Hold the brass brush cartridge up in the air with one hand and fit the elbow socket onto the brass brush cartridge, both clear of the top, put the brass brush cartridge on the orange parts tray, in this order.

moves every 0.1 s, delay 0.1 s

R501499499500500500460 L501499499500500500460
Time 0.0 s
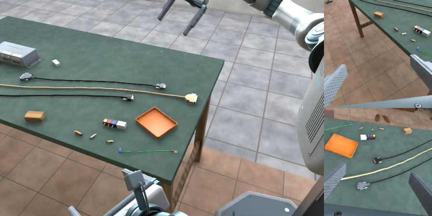C542 R508616502442564450425481563128e626606530 L465632323442554561573502569128e549636222

R499501496500501500460 L501500501500501500460
R496503491500503499460 L501500503500503500460
R489508480499505499460 L501502506499506500460
R481513469499507498460 L501504510499508499465
R474518459498508498483 L500505513499509499500
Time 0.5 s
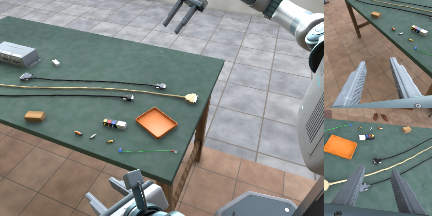C542 R506618498440564452427482566043e625607530 L465632324444554563576502565034e549636223

R470521453498508498500 L500506516499510499500
R469523450498508498500 L500506517499510500500
R469523448499508498500 L501506518499510500500
R469523448499509499500 L501506517499510500500
R470524448499509499500 L501506517499510499500
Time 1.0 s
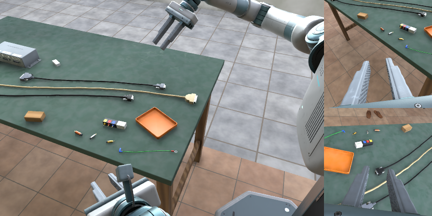C542 R493627478438566458435486575036e613615527 L465635331454556569584502554032e544638227

R469524449498509499500 L500506517499510499500
R469524450498509498500 L501506518499510499500
R469525450498509498500 L500506517499510500500
R470525450499509498500 L501506517498510500500
R470526450499509498500 L501505517499510499500
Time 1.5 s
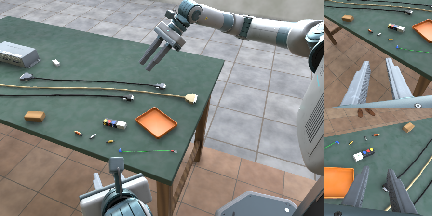C542 R480638457435567465445490583036e594625520 L465638339465558574591502541032e538640233

R470526450499509498500 L501505517499510499500
R470527450498509498500 L501506517499510499500
R470528450498508498500 L500506517499510500500
R470528451498508498500 L501506517498510500500
R471529451499509498500 L501506517498510500500
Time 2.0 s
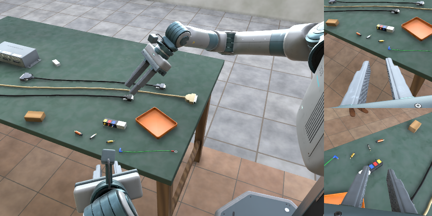C542 R467650435433569471455494589036e574636506 L464641346477559577596501527032e531642239

R471530452499509498500 L501505517499510499500
R472532453499509499500 L501506517499510499500
R472533454499509499500 L501505517499510499500
R473535455499509499500 L501506517498510500500
R476535460498509498500 L501505516499510500500
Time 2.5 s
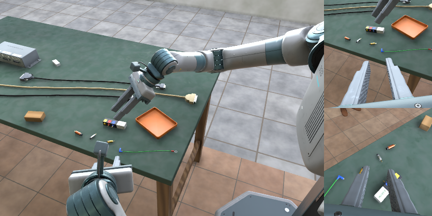C542 R454664415432570479467497594036e559647486 L464644353490561578599501512032e525643247

R481535467498509498500 L502505515499510499500
R487530478499508498500 L502503511499509499500
R493523488499507499500 L503502509499508500500
R498514495 L502500505499505500500
L502500503499503500500
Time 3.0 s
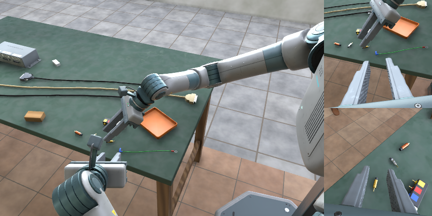C542 R447677404432572485478499598036e552654470 L464646358501562578600500499032e520643254

R501502500500501500500
hold
hold
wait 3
R502498502 L502498501
L502497501
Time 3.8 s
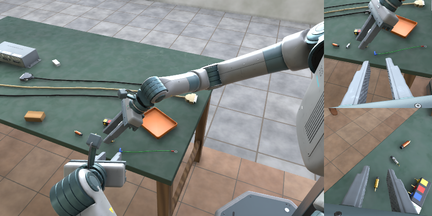C542 R447678404432572486480499598036e552655468 L464646358502563578600500497032e519643255

hold
R502498501 L502498501
hold
hold
R501499500500500500484
R501500500500501500500
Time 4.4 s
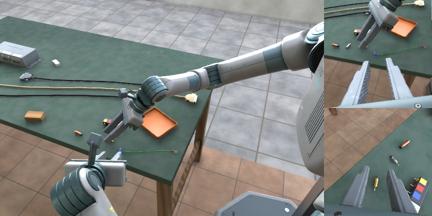C542 R447678404432572486480499598036e553655469 L465646359502563578600500497032e519643255

R501502501499502500500
R501505501499503500500
R501506501499504500500
R501506501500505501500
R501506501500505501500
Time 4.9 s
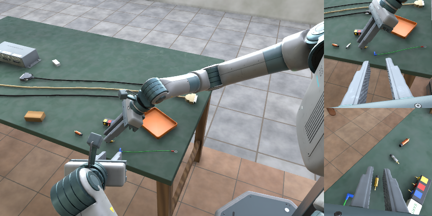C542 R447680404432572488482500598020e553656468 L465646359502563578600500497032e519643255

R501506501
R501505501500502500500
R501504501
R501503500
R501503500
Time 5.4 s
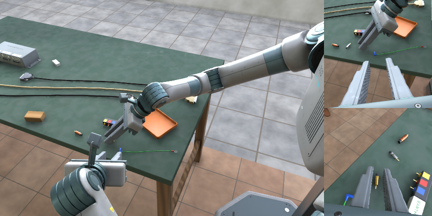C542 R447682404431572491487500599020e554658466 L465646359502563578600500497032e519643255

R501502500
R501502501
R501502501
R501503501
R501503500
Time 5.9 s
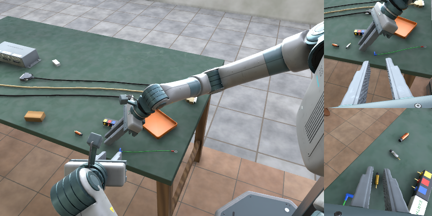C542 R447684404431572491487500599020e554659466 L465646359502563578600500497032e519643255

R501503500
R501503500
R501499501
hold
hold
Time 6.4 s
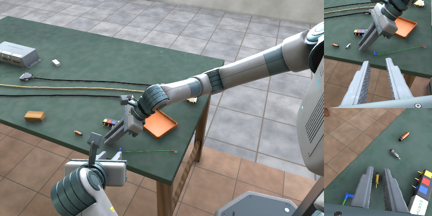C542 R447684404431572491487500599020e554659466 L465646359502563578600500497032e519643255

hold
R501499500
hold
R501499500500500500480
hold
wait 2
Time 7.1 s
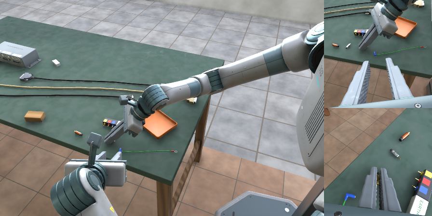C542 R447684404431572491487500599006e554659465 L465646359502563578600500497032e519643255

hold
hold
R502494501 L501502506
R502487501499501500500 L500506513
R502473501495503500500 L499514526
R503462502490505499500 L498521537
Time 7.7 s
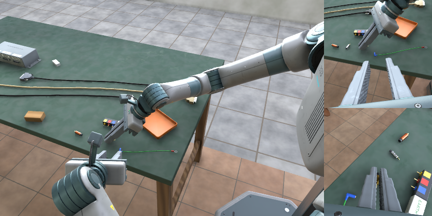C542 R448681404431572491488502599007e554658466 L464648362502563578600500497032e518644258

R504453503486507498500 L497528545
R506449504483509497500 L497531549
R508447506482510497500 L497534550
R509446507482510497500 L498536549
R511447509482510498500 L497538547
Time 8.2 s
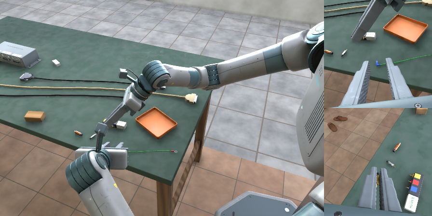C542 R449663406432571483500522597007e551655467 L462660380503563578600500497032e515650269

R512449510482510498500 L497539544
R512454511482510498500 L498539537
R511460510482509497500 L499536528
R509470508484508498500 L500529517
R506479505487507498500 L500520509
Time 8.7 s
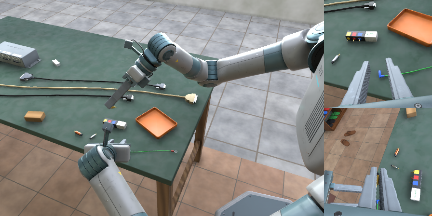C542 R454643410432568474514547587007e550652468 L461676396503563578600500497032e515656283

R504489502492505499500 L501511503
L501504501
hold
hold
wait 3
R501499499
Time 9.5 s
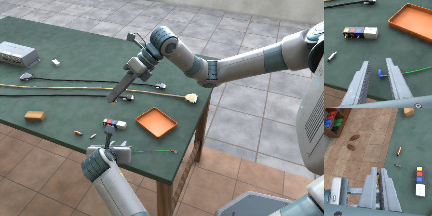C542 R455640411431567472519554582007e550652468 L461680397502563578600500497032e516659285

hold
hold
L501500500500499500485
L501502500
L502505500
L502506499
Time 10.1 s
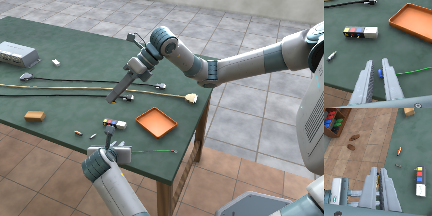C542 R455640410431567472519554582007e550652468 L461681397502563578600500498017e517659285

L502507499
L501505499500499501500
L501504500
L501503500
L501503500500500500500
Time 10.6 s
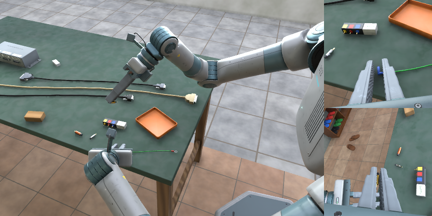C542 R455640410431567472519554582007e550652468 L461684397501563578600500499017e518660284

L501503500
L501499500500500500500
hold
hold
hold
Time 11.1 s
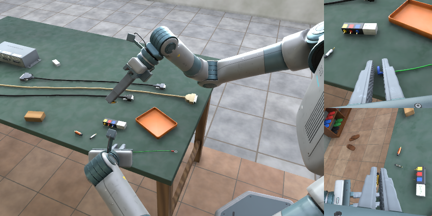C542 R455640411431567472519554582007e550652468 L461684397501563578600500499017e518660284

hold
hold
L501499500499500500483
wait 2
L501499501500500500500
L501499500
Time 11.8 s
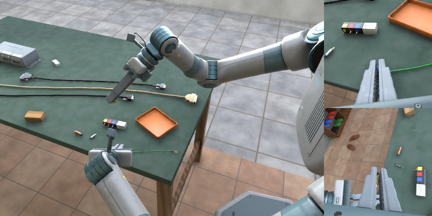C542 R455640410431567472519554582007e550652468 L461684397501563577600500499004e518660284

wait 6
R501499500499501500500 L501496499
R501499500498501500500 L501493499500499499500
R501499500496502500500 L501485499502496496500
R501498499495502500500 L501479499505493491500
R501498499495502499500 L501474499507489487500
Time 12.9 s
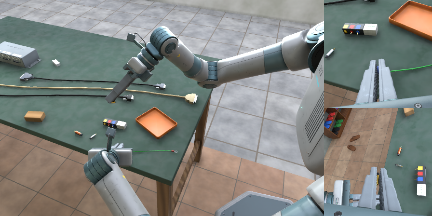C542 R454640411431566471520556580007e550653468 L461682397501563578600499500004e518660284

R501498499495503499500 L501471498508487485500
R501499500495503499500 L501469496508486484500
R501499500495503500500 L501470495508486483500
R501498500495503500500 L502470494509486483500
R501498499495503500500 L502471494509486483500
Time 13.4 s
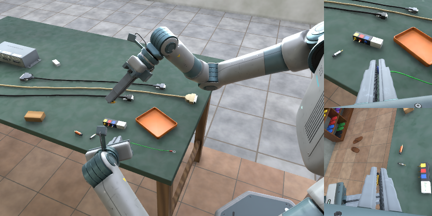C542 R454639410431565469524562575007e551654467 L461670395498554584596477517004e519660281

R501499499495503499500 L502471492509485483500
R501499499495503499500 L501471491509485483500
R501499500494503499500 L502472490508486483500
R501498500495502499500 L502471491509486483500
R502498500495502500500 L502471491509486483500e508506495
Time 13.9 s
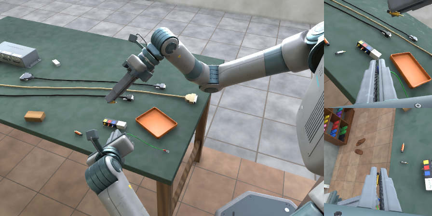C542 R454639410430563467528567569007e552656465 L461659392492544589581451532004e522662276

R501498500495503500500 L502472490509486483500e509507495
R501498500494503500500 L502472489508486484500e508506495
R501498500494503499500 L502472489508485484500
R501499500495503499500 L503472491508485483500
R501499500495503499500 L503472493509485483500
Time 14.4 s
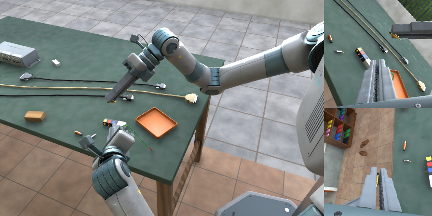C542 R454639410429561465531572562007e553658464 L462647387483536592559429539004e526664273

R501499500495503500500 L504472498509486483500
R501498500495503500500 L504474505509486483500
R501498500495502500500 L504479513508486483500
R501498500495502499500 L502486520508486483500
R501499500494503499500 L501492525508485484500
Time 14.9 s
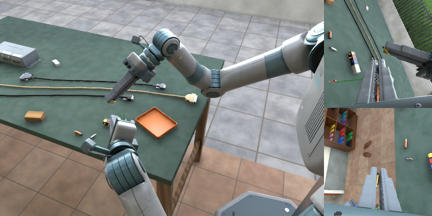C542 R454639410428559463534576555007e554660462 L463637387471530591531413539004e527667275

R501499500494503499500 L500496527509485484500
R501499500495503500500 L500499527509485483500
R501498500495503500500 L500501526509485483500
R501498500496502500500 L500502524508485483500
R501498500496502499500 L499503520508486484500
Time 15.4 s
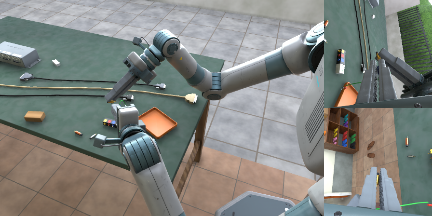C542 R454639410427557462537580547007e555663460 L462635399459527587497404529004e531675295

L499502515506488487500
L500501510504492491500
hold
L501500502501498498500
hold
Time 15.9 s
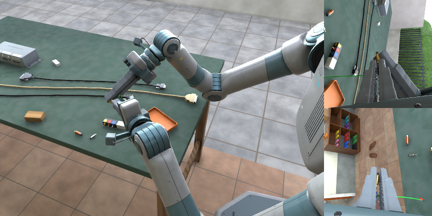C542 R454638410427556461539581544007e555663460 L462636404451528583480404521004e534678305

L501499500
hold
hold
hold
hold
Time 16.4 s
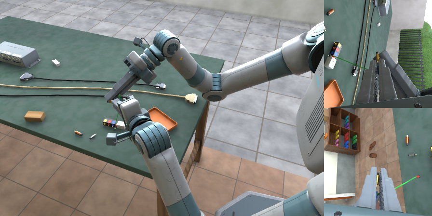C542 R454638410427556461539581544007e555663460 L462636404451528583479404520004e534679305

hold
hold
hold
hold
hold
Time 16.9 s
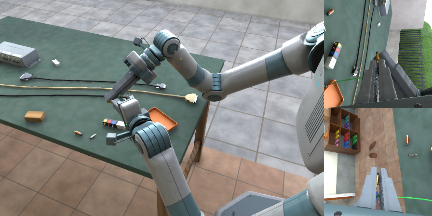C542 R454638410427556461539581544007e555663460 L462636404451528583479404520004e534679305

hold
hold
hold
hold
hold
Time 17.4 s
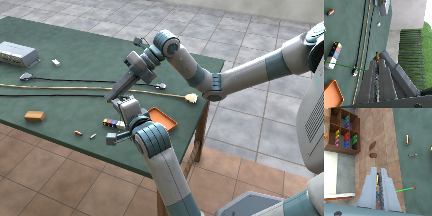C542 R454638410427556461539581544007e555663460 L462636404451528583479404520004e534679305

hold
hold
hold
hold
hold
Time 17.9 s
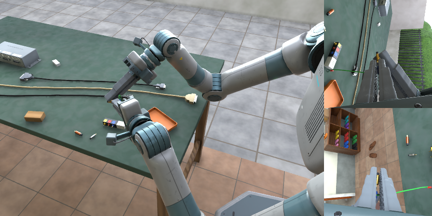C542 R454638410427556461539581544007e555663460 L462636404451528583479404520004e534679305

hold
hold
hold
hold
hold
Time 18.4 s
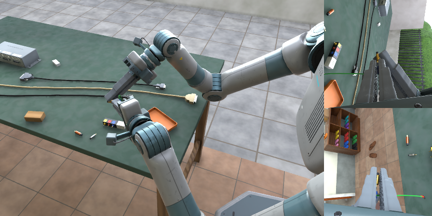C542 R454638410427556461539581544007e555663460 L462636404451528583479404520004e534679305

hold
hold
hold
hold
hold
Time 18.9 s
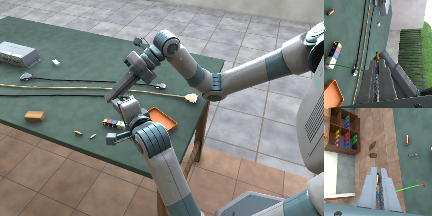C542 R454638410427556461539581544007e555663460 L462636404451528583479404520004e534679305

hold
hold
hold
hold
hold
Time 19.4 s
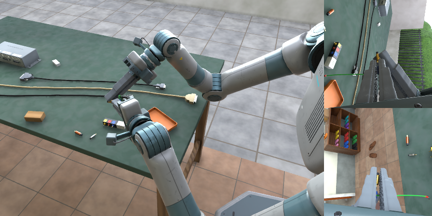C542 R454638410427556461539581544007e555663460 L462636404451528583479404520004e534679305

hold
hold
hold
hold
hold
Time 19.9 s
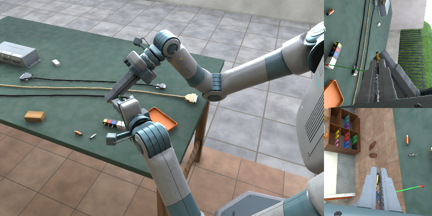C542 R454638410427556461539581544007e555663460 L462636404451528583479404520004e534679305

hold
hold
hold
hold
hold
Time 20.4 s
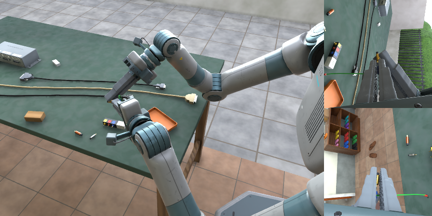C542 R454638410427556461539581544007e555663460 L462636404451528583479404520004e534679305

hold
hold
hold
hold
hold
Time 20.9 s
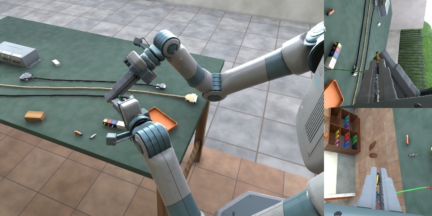C542 R454638410427556461539581544007e555663460 L462636404451528583479404520004e534679305

hold
hold
hold
hold
hold
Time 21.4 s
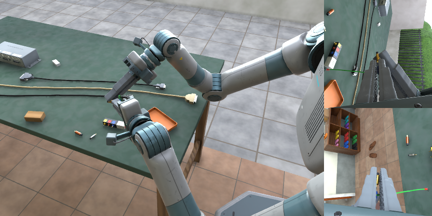C542 R454638410427556461539581544007e555663460 L462636404451528583479404520004e534679305

hold
hold
hold
hold
hold
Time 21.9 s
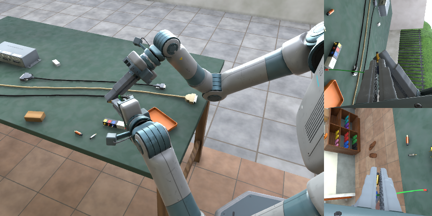C542 R454638410427556461539581544007e555663460 L462636404451528583479404520004e534679305

hold
L500499500
L499499501
L498499501
L498499502
L497500501
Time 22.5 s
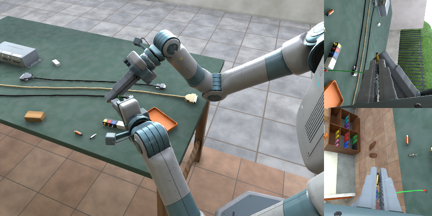C542 R454638410427556461539581544007e555663460 L461636405451528583479404520004e534678306

L496500502
L495501502
L493501502
L490502503
R504498497 L488502503
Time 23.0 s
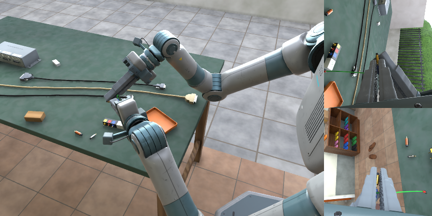C542 R453639410427556462539581544007e555663460 L460637406452528583479404520004e533678306

hold
hold
hold
hold
hold
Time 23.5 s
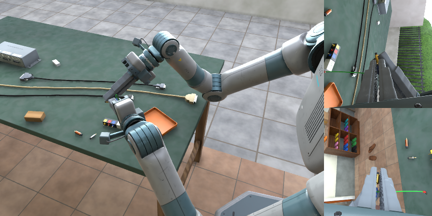C542 R453639411426556463539581544007e555663459 L459637406453528584479404520004e532677306

hold
L493502500
hold
hold
hold
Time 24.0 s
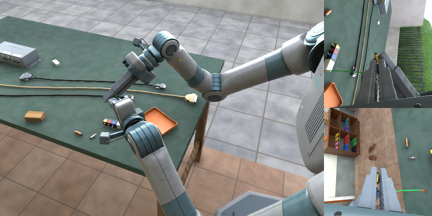C542 R453639411426556463539581544007e555663459 L459637406453528584479404520004e532677306

hold
hold
L499500498
L505498496
L512496495
L518495495
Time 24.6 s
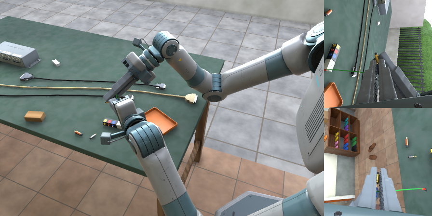C542 R453639410427556462539581544007e555663459 L459637406452528583479404520004e533678306

L521494497
L520496498
L514497499
hold
hold
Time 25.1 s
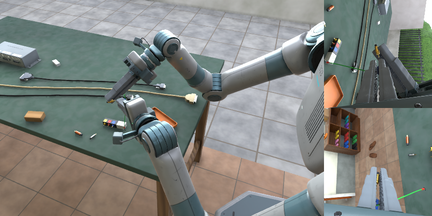C542 R454638410427556461539581544007e555663460 L466635404451528583479404520004e536680306

hold
hold
hold
hold
hold
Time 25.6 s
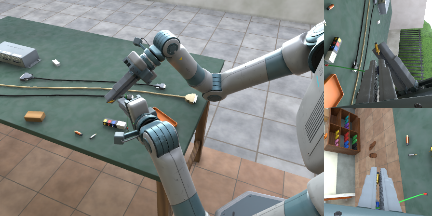C542 R454638410427556461539581544007e555663460 L467635404451528583479404520004e536680306

hold
hold
hold
hold
hold
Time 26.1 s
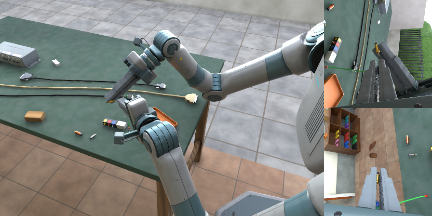C542 R454638410427556461539581544007e555663460 L467635404451528583479404520004e536680306

hold
hold
hold
hold
R501499500497502502500 L501499500500499500500
R502499500494504503500 L501499500500498499500
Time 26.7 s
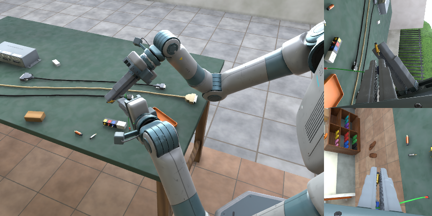C542 R454638410427556461539581544007e555663460 L467635404451528583479404520004e536680306

R504499500490507504500 L502499500501498498500
R505499500487509505500 L503499500501497498500
R506499499486510506500 L503499500501497498500
R506499500485511506500 L503499500501496498500
R506499500485511506500 L503499500501496498500
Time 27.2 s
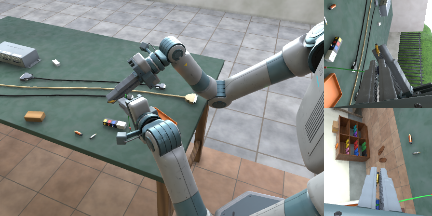C542 R455638410421547461538588529007e561671455 L467635404449528581476405519004e537681308

R505499500485511506500 L503500500501496498500
R504499500487510506500 L502500500501497498500
R503498500490508505500 L502499500501497498500
R502498500494505503500
R501499500
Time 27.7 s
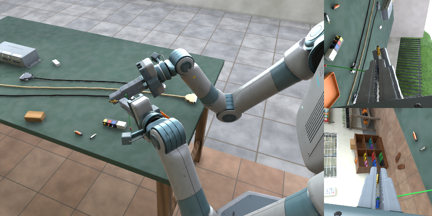C542 R457638410412533465533594505007e570681445 L468636405446529579472405516004e539682311

hold
hold
R501499500
hold
L498499500
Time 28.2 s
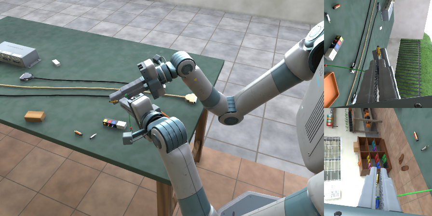C542 R457638410411531466532595502007e571682444 L468636405445529579472405515004e539682312

L494499500
L490499500
L489500500
L491500501
hold
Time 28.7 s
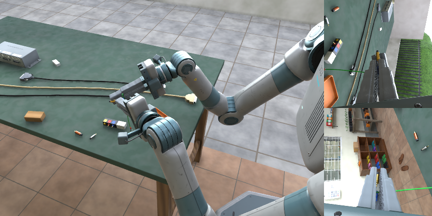C542 R457638410411531466532595502007e571682444 L464636405445529579472405515004e538681312

L499499500
hold
hold
hold
hold
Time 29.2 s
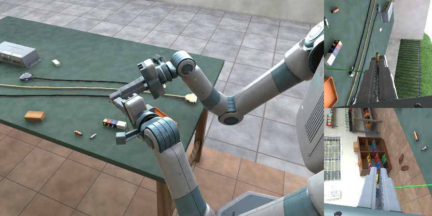C542 R457638410411531466532595502007e571682444 L463636405445529579472405515004e538681312

hold
hold
hold
hold
hold
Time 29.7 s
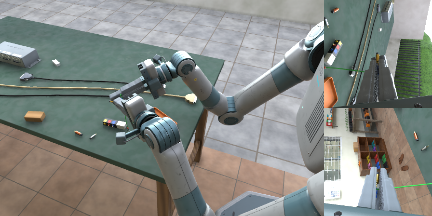C542 R457638410411531466532595502007e571682444 L463636405445529579472405515004e538681312

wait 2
L500499500
L499500501
L497500501
L496501501
L495501501
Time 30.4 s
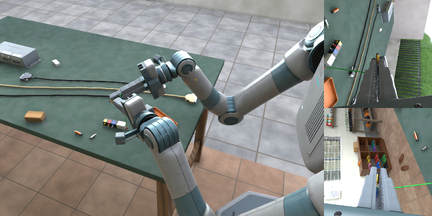C542 R457638410411531466532595502007e571682444 L463636405445529579472405515004e537681312

L493502501
L491502502e495497498
L490502502
L491502501
L495501501
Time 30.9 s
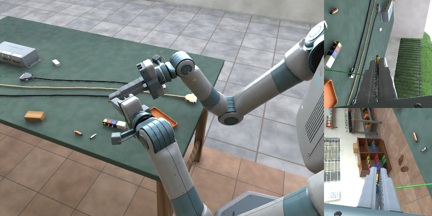C542 R456639410411531467532595502007e571682443 L460637406446529579472405515004e536680311

hold
hold
hold
L500499499
L502498499
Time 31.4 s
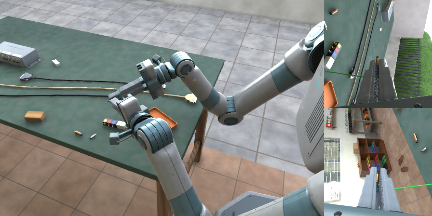C542 R456639410411531467532595502007e571682443 L460637406447529579472405515004e536680311

L505498498
L505498499
L505498499
hold
hold
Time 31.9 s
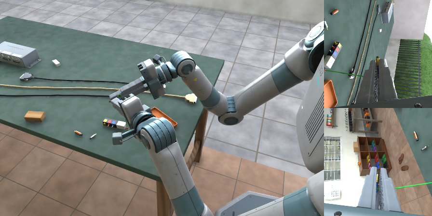C542 R457638410411531466532595502007e571682444 L461637405445529578472405515004e537680312

hold
hold
hold
L502499500500501500521
hold
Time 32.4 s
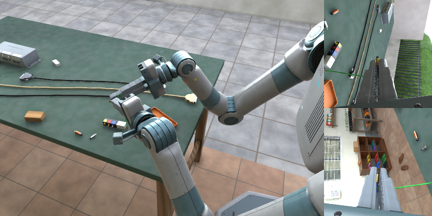C542 R457638410411531466532595502007e571682444 L461637405445529578472405515004e537681312

hold
hold
R500499501 L503497497
R499500504 L506496493
R498500510503498501500 L512493484
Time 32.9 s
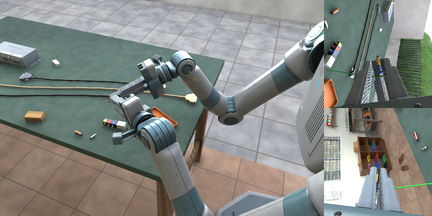C542 R457638410411531466532595502007e571682444 L462636405446529579472405515025e537680311

R499500516508495503500 L519489474
R503499521513492504500 L525486465
R509499523517490505500 L529484459
R517499521519489506500 L529484459
R523501518520488506500 L527485462
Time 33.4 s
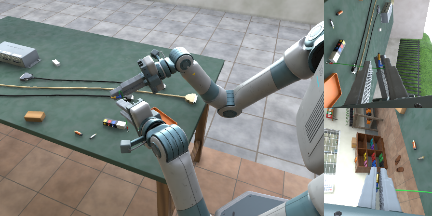C542 R458639418413532463527594520007e573678459 L470632393446529579472405515025e539682302

R527502514521488506500 L522489470e502498475
R528504511521488506500 L516492479e501498481
R529507508521488506500 L510495487e500498487
R529510506521488506500
R528513505521488506500 L503498497
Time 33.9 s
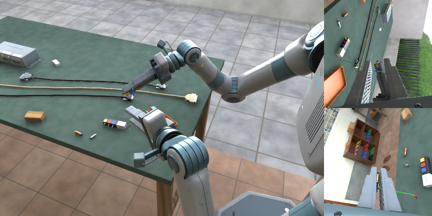C542 R467640423416536460514587548007e580675473 L478628383446529579472405515025e539681295

R527515504521488506500
R525518503521488506500
R523521502521488506500
R521523501521488506500
R519526501521488505500
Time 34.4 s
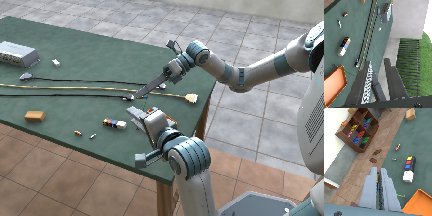C542 R478647425419541458496568573007e591672486 L478628382446529579472405515025e539681294

R516527501521488505500
R514528501520488506500
R511528500520488506500e514489518
R510529500521488506500
R508530500521488506500
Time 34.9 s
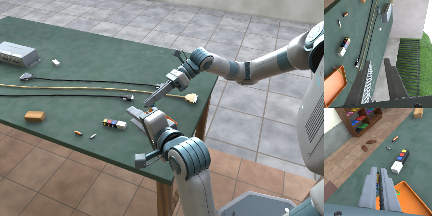C542 R484659425423547457477542588007e599668494 L478628382446529579472405515025e539681294

R507530500521488506500
R505529500521488506500
R504526500520489505500
R502520501517491504500
R501514500512493503500
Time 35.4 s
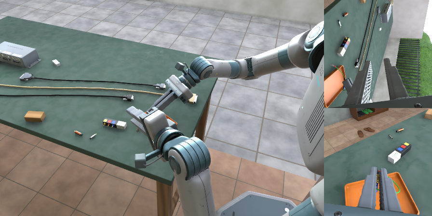C542 R487671426425553460459512591007e602664499 L478628382446529579472405515025e539681294

R501508500
hold
hold
hold
hold
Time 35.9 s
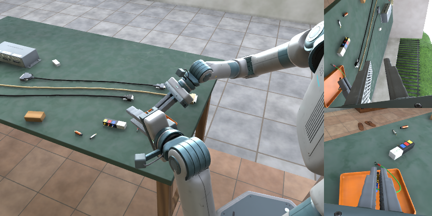C542 R487676426426555461453501589007e602663500 L478628382446529579472405515025e539681294

hold
hold
hold
hold
hold
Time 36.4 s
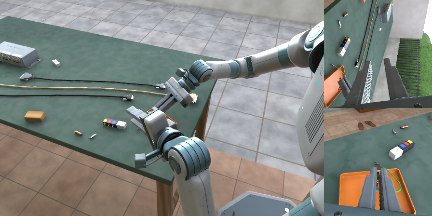C542 R487676426427555461454501589007e602663500 L478628382446529579472405515025e539681294

hold
hold
R501502499501500501500
R501506499
R501513498
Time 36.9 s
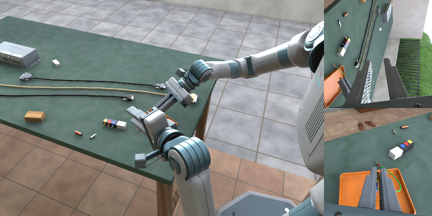C542 R487676426426555461454501589007e602663500 L478628382446529579472405515025e539681294

R501517499
R501517499501501500500
R501512499
R500507499
hold
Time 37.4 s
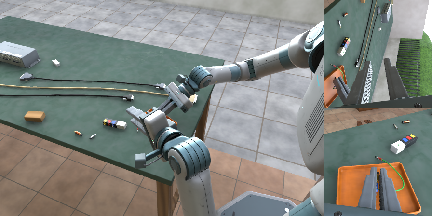C542 R487682426426555462454500589007e605666498 L478628382446529579472405515025e539681294

hold
R501499499
hold
hold
hold
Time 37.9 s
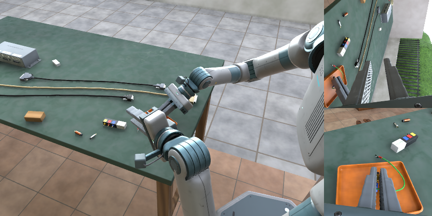C542 R487683426426555462454499589007e605667497 L478628382446529579472405515025e539681294

hold
R501499500500500500517
hold
hold
hold
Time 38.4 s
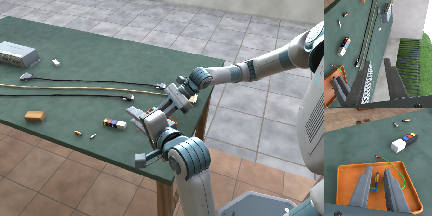C542 R487683426426555462454500589024e605667497 L478628382446529579472405515025e539681294

R501498499
R502493500
R503486501
R508474503e497487511
R514463506
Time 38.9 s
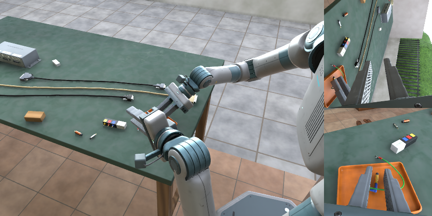C542 R487681426426555462454500589024e605666498 L478628382446529579472405515025e539681294

R520454509
R524452511
R525456510
R522462509
R517472507
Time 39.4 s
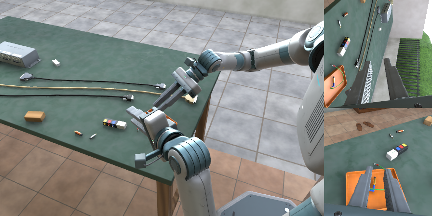C542 R495664430426555462455499589024e605657506 L478628382446529579472405515025e539681294

R512481505
hold
hold
hold
hold
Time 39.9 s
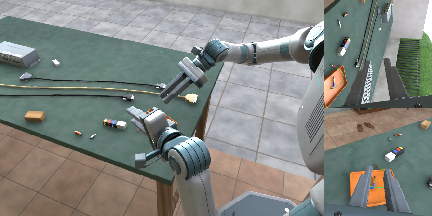C542 R499656432426555462454500589024e607652510 L478628382446529579472405515025e539681294

hold
hold
R501499498
hold
hold
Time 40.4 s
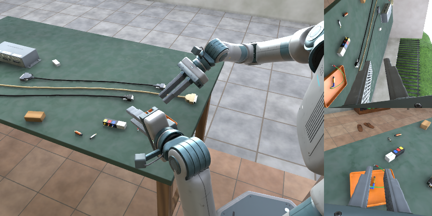C542 R499656432426555462454500589024e607652510 L478628382446529579472405515025e539681294

hold
hold
hold
hold
hold
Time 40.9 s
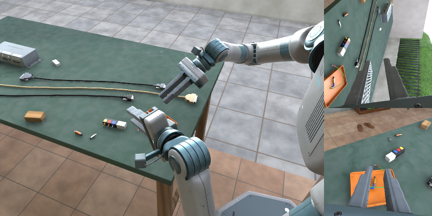C542 R499656432426555462454500589024e607652510 L478628382446529579472405515025e539681294

hold
hold
hold
hold
hold
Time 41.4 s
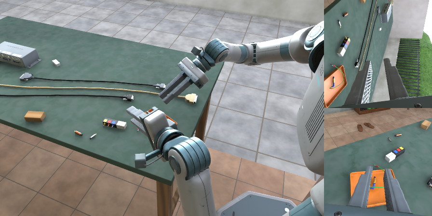C542 R499656432426555462454500589024e607652510 L478628382446529579472405515025e539681294

done
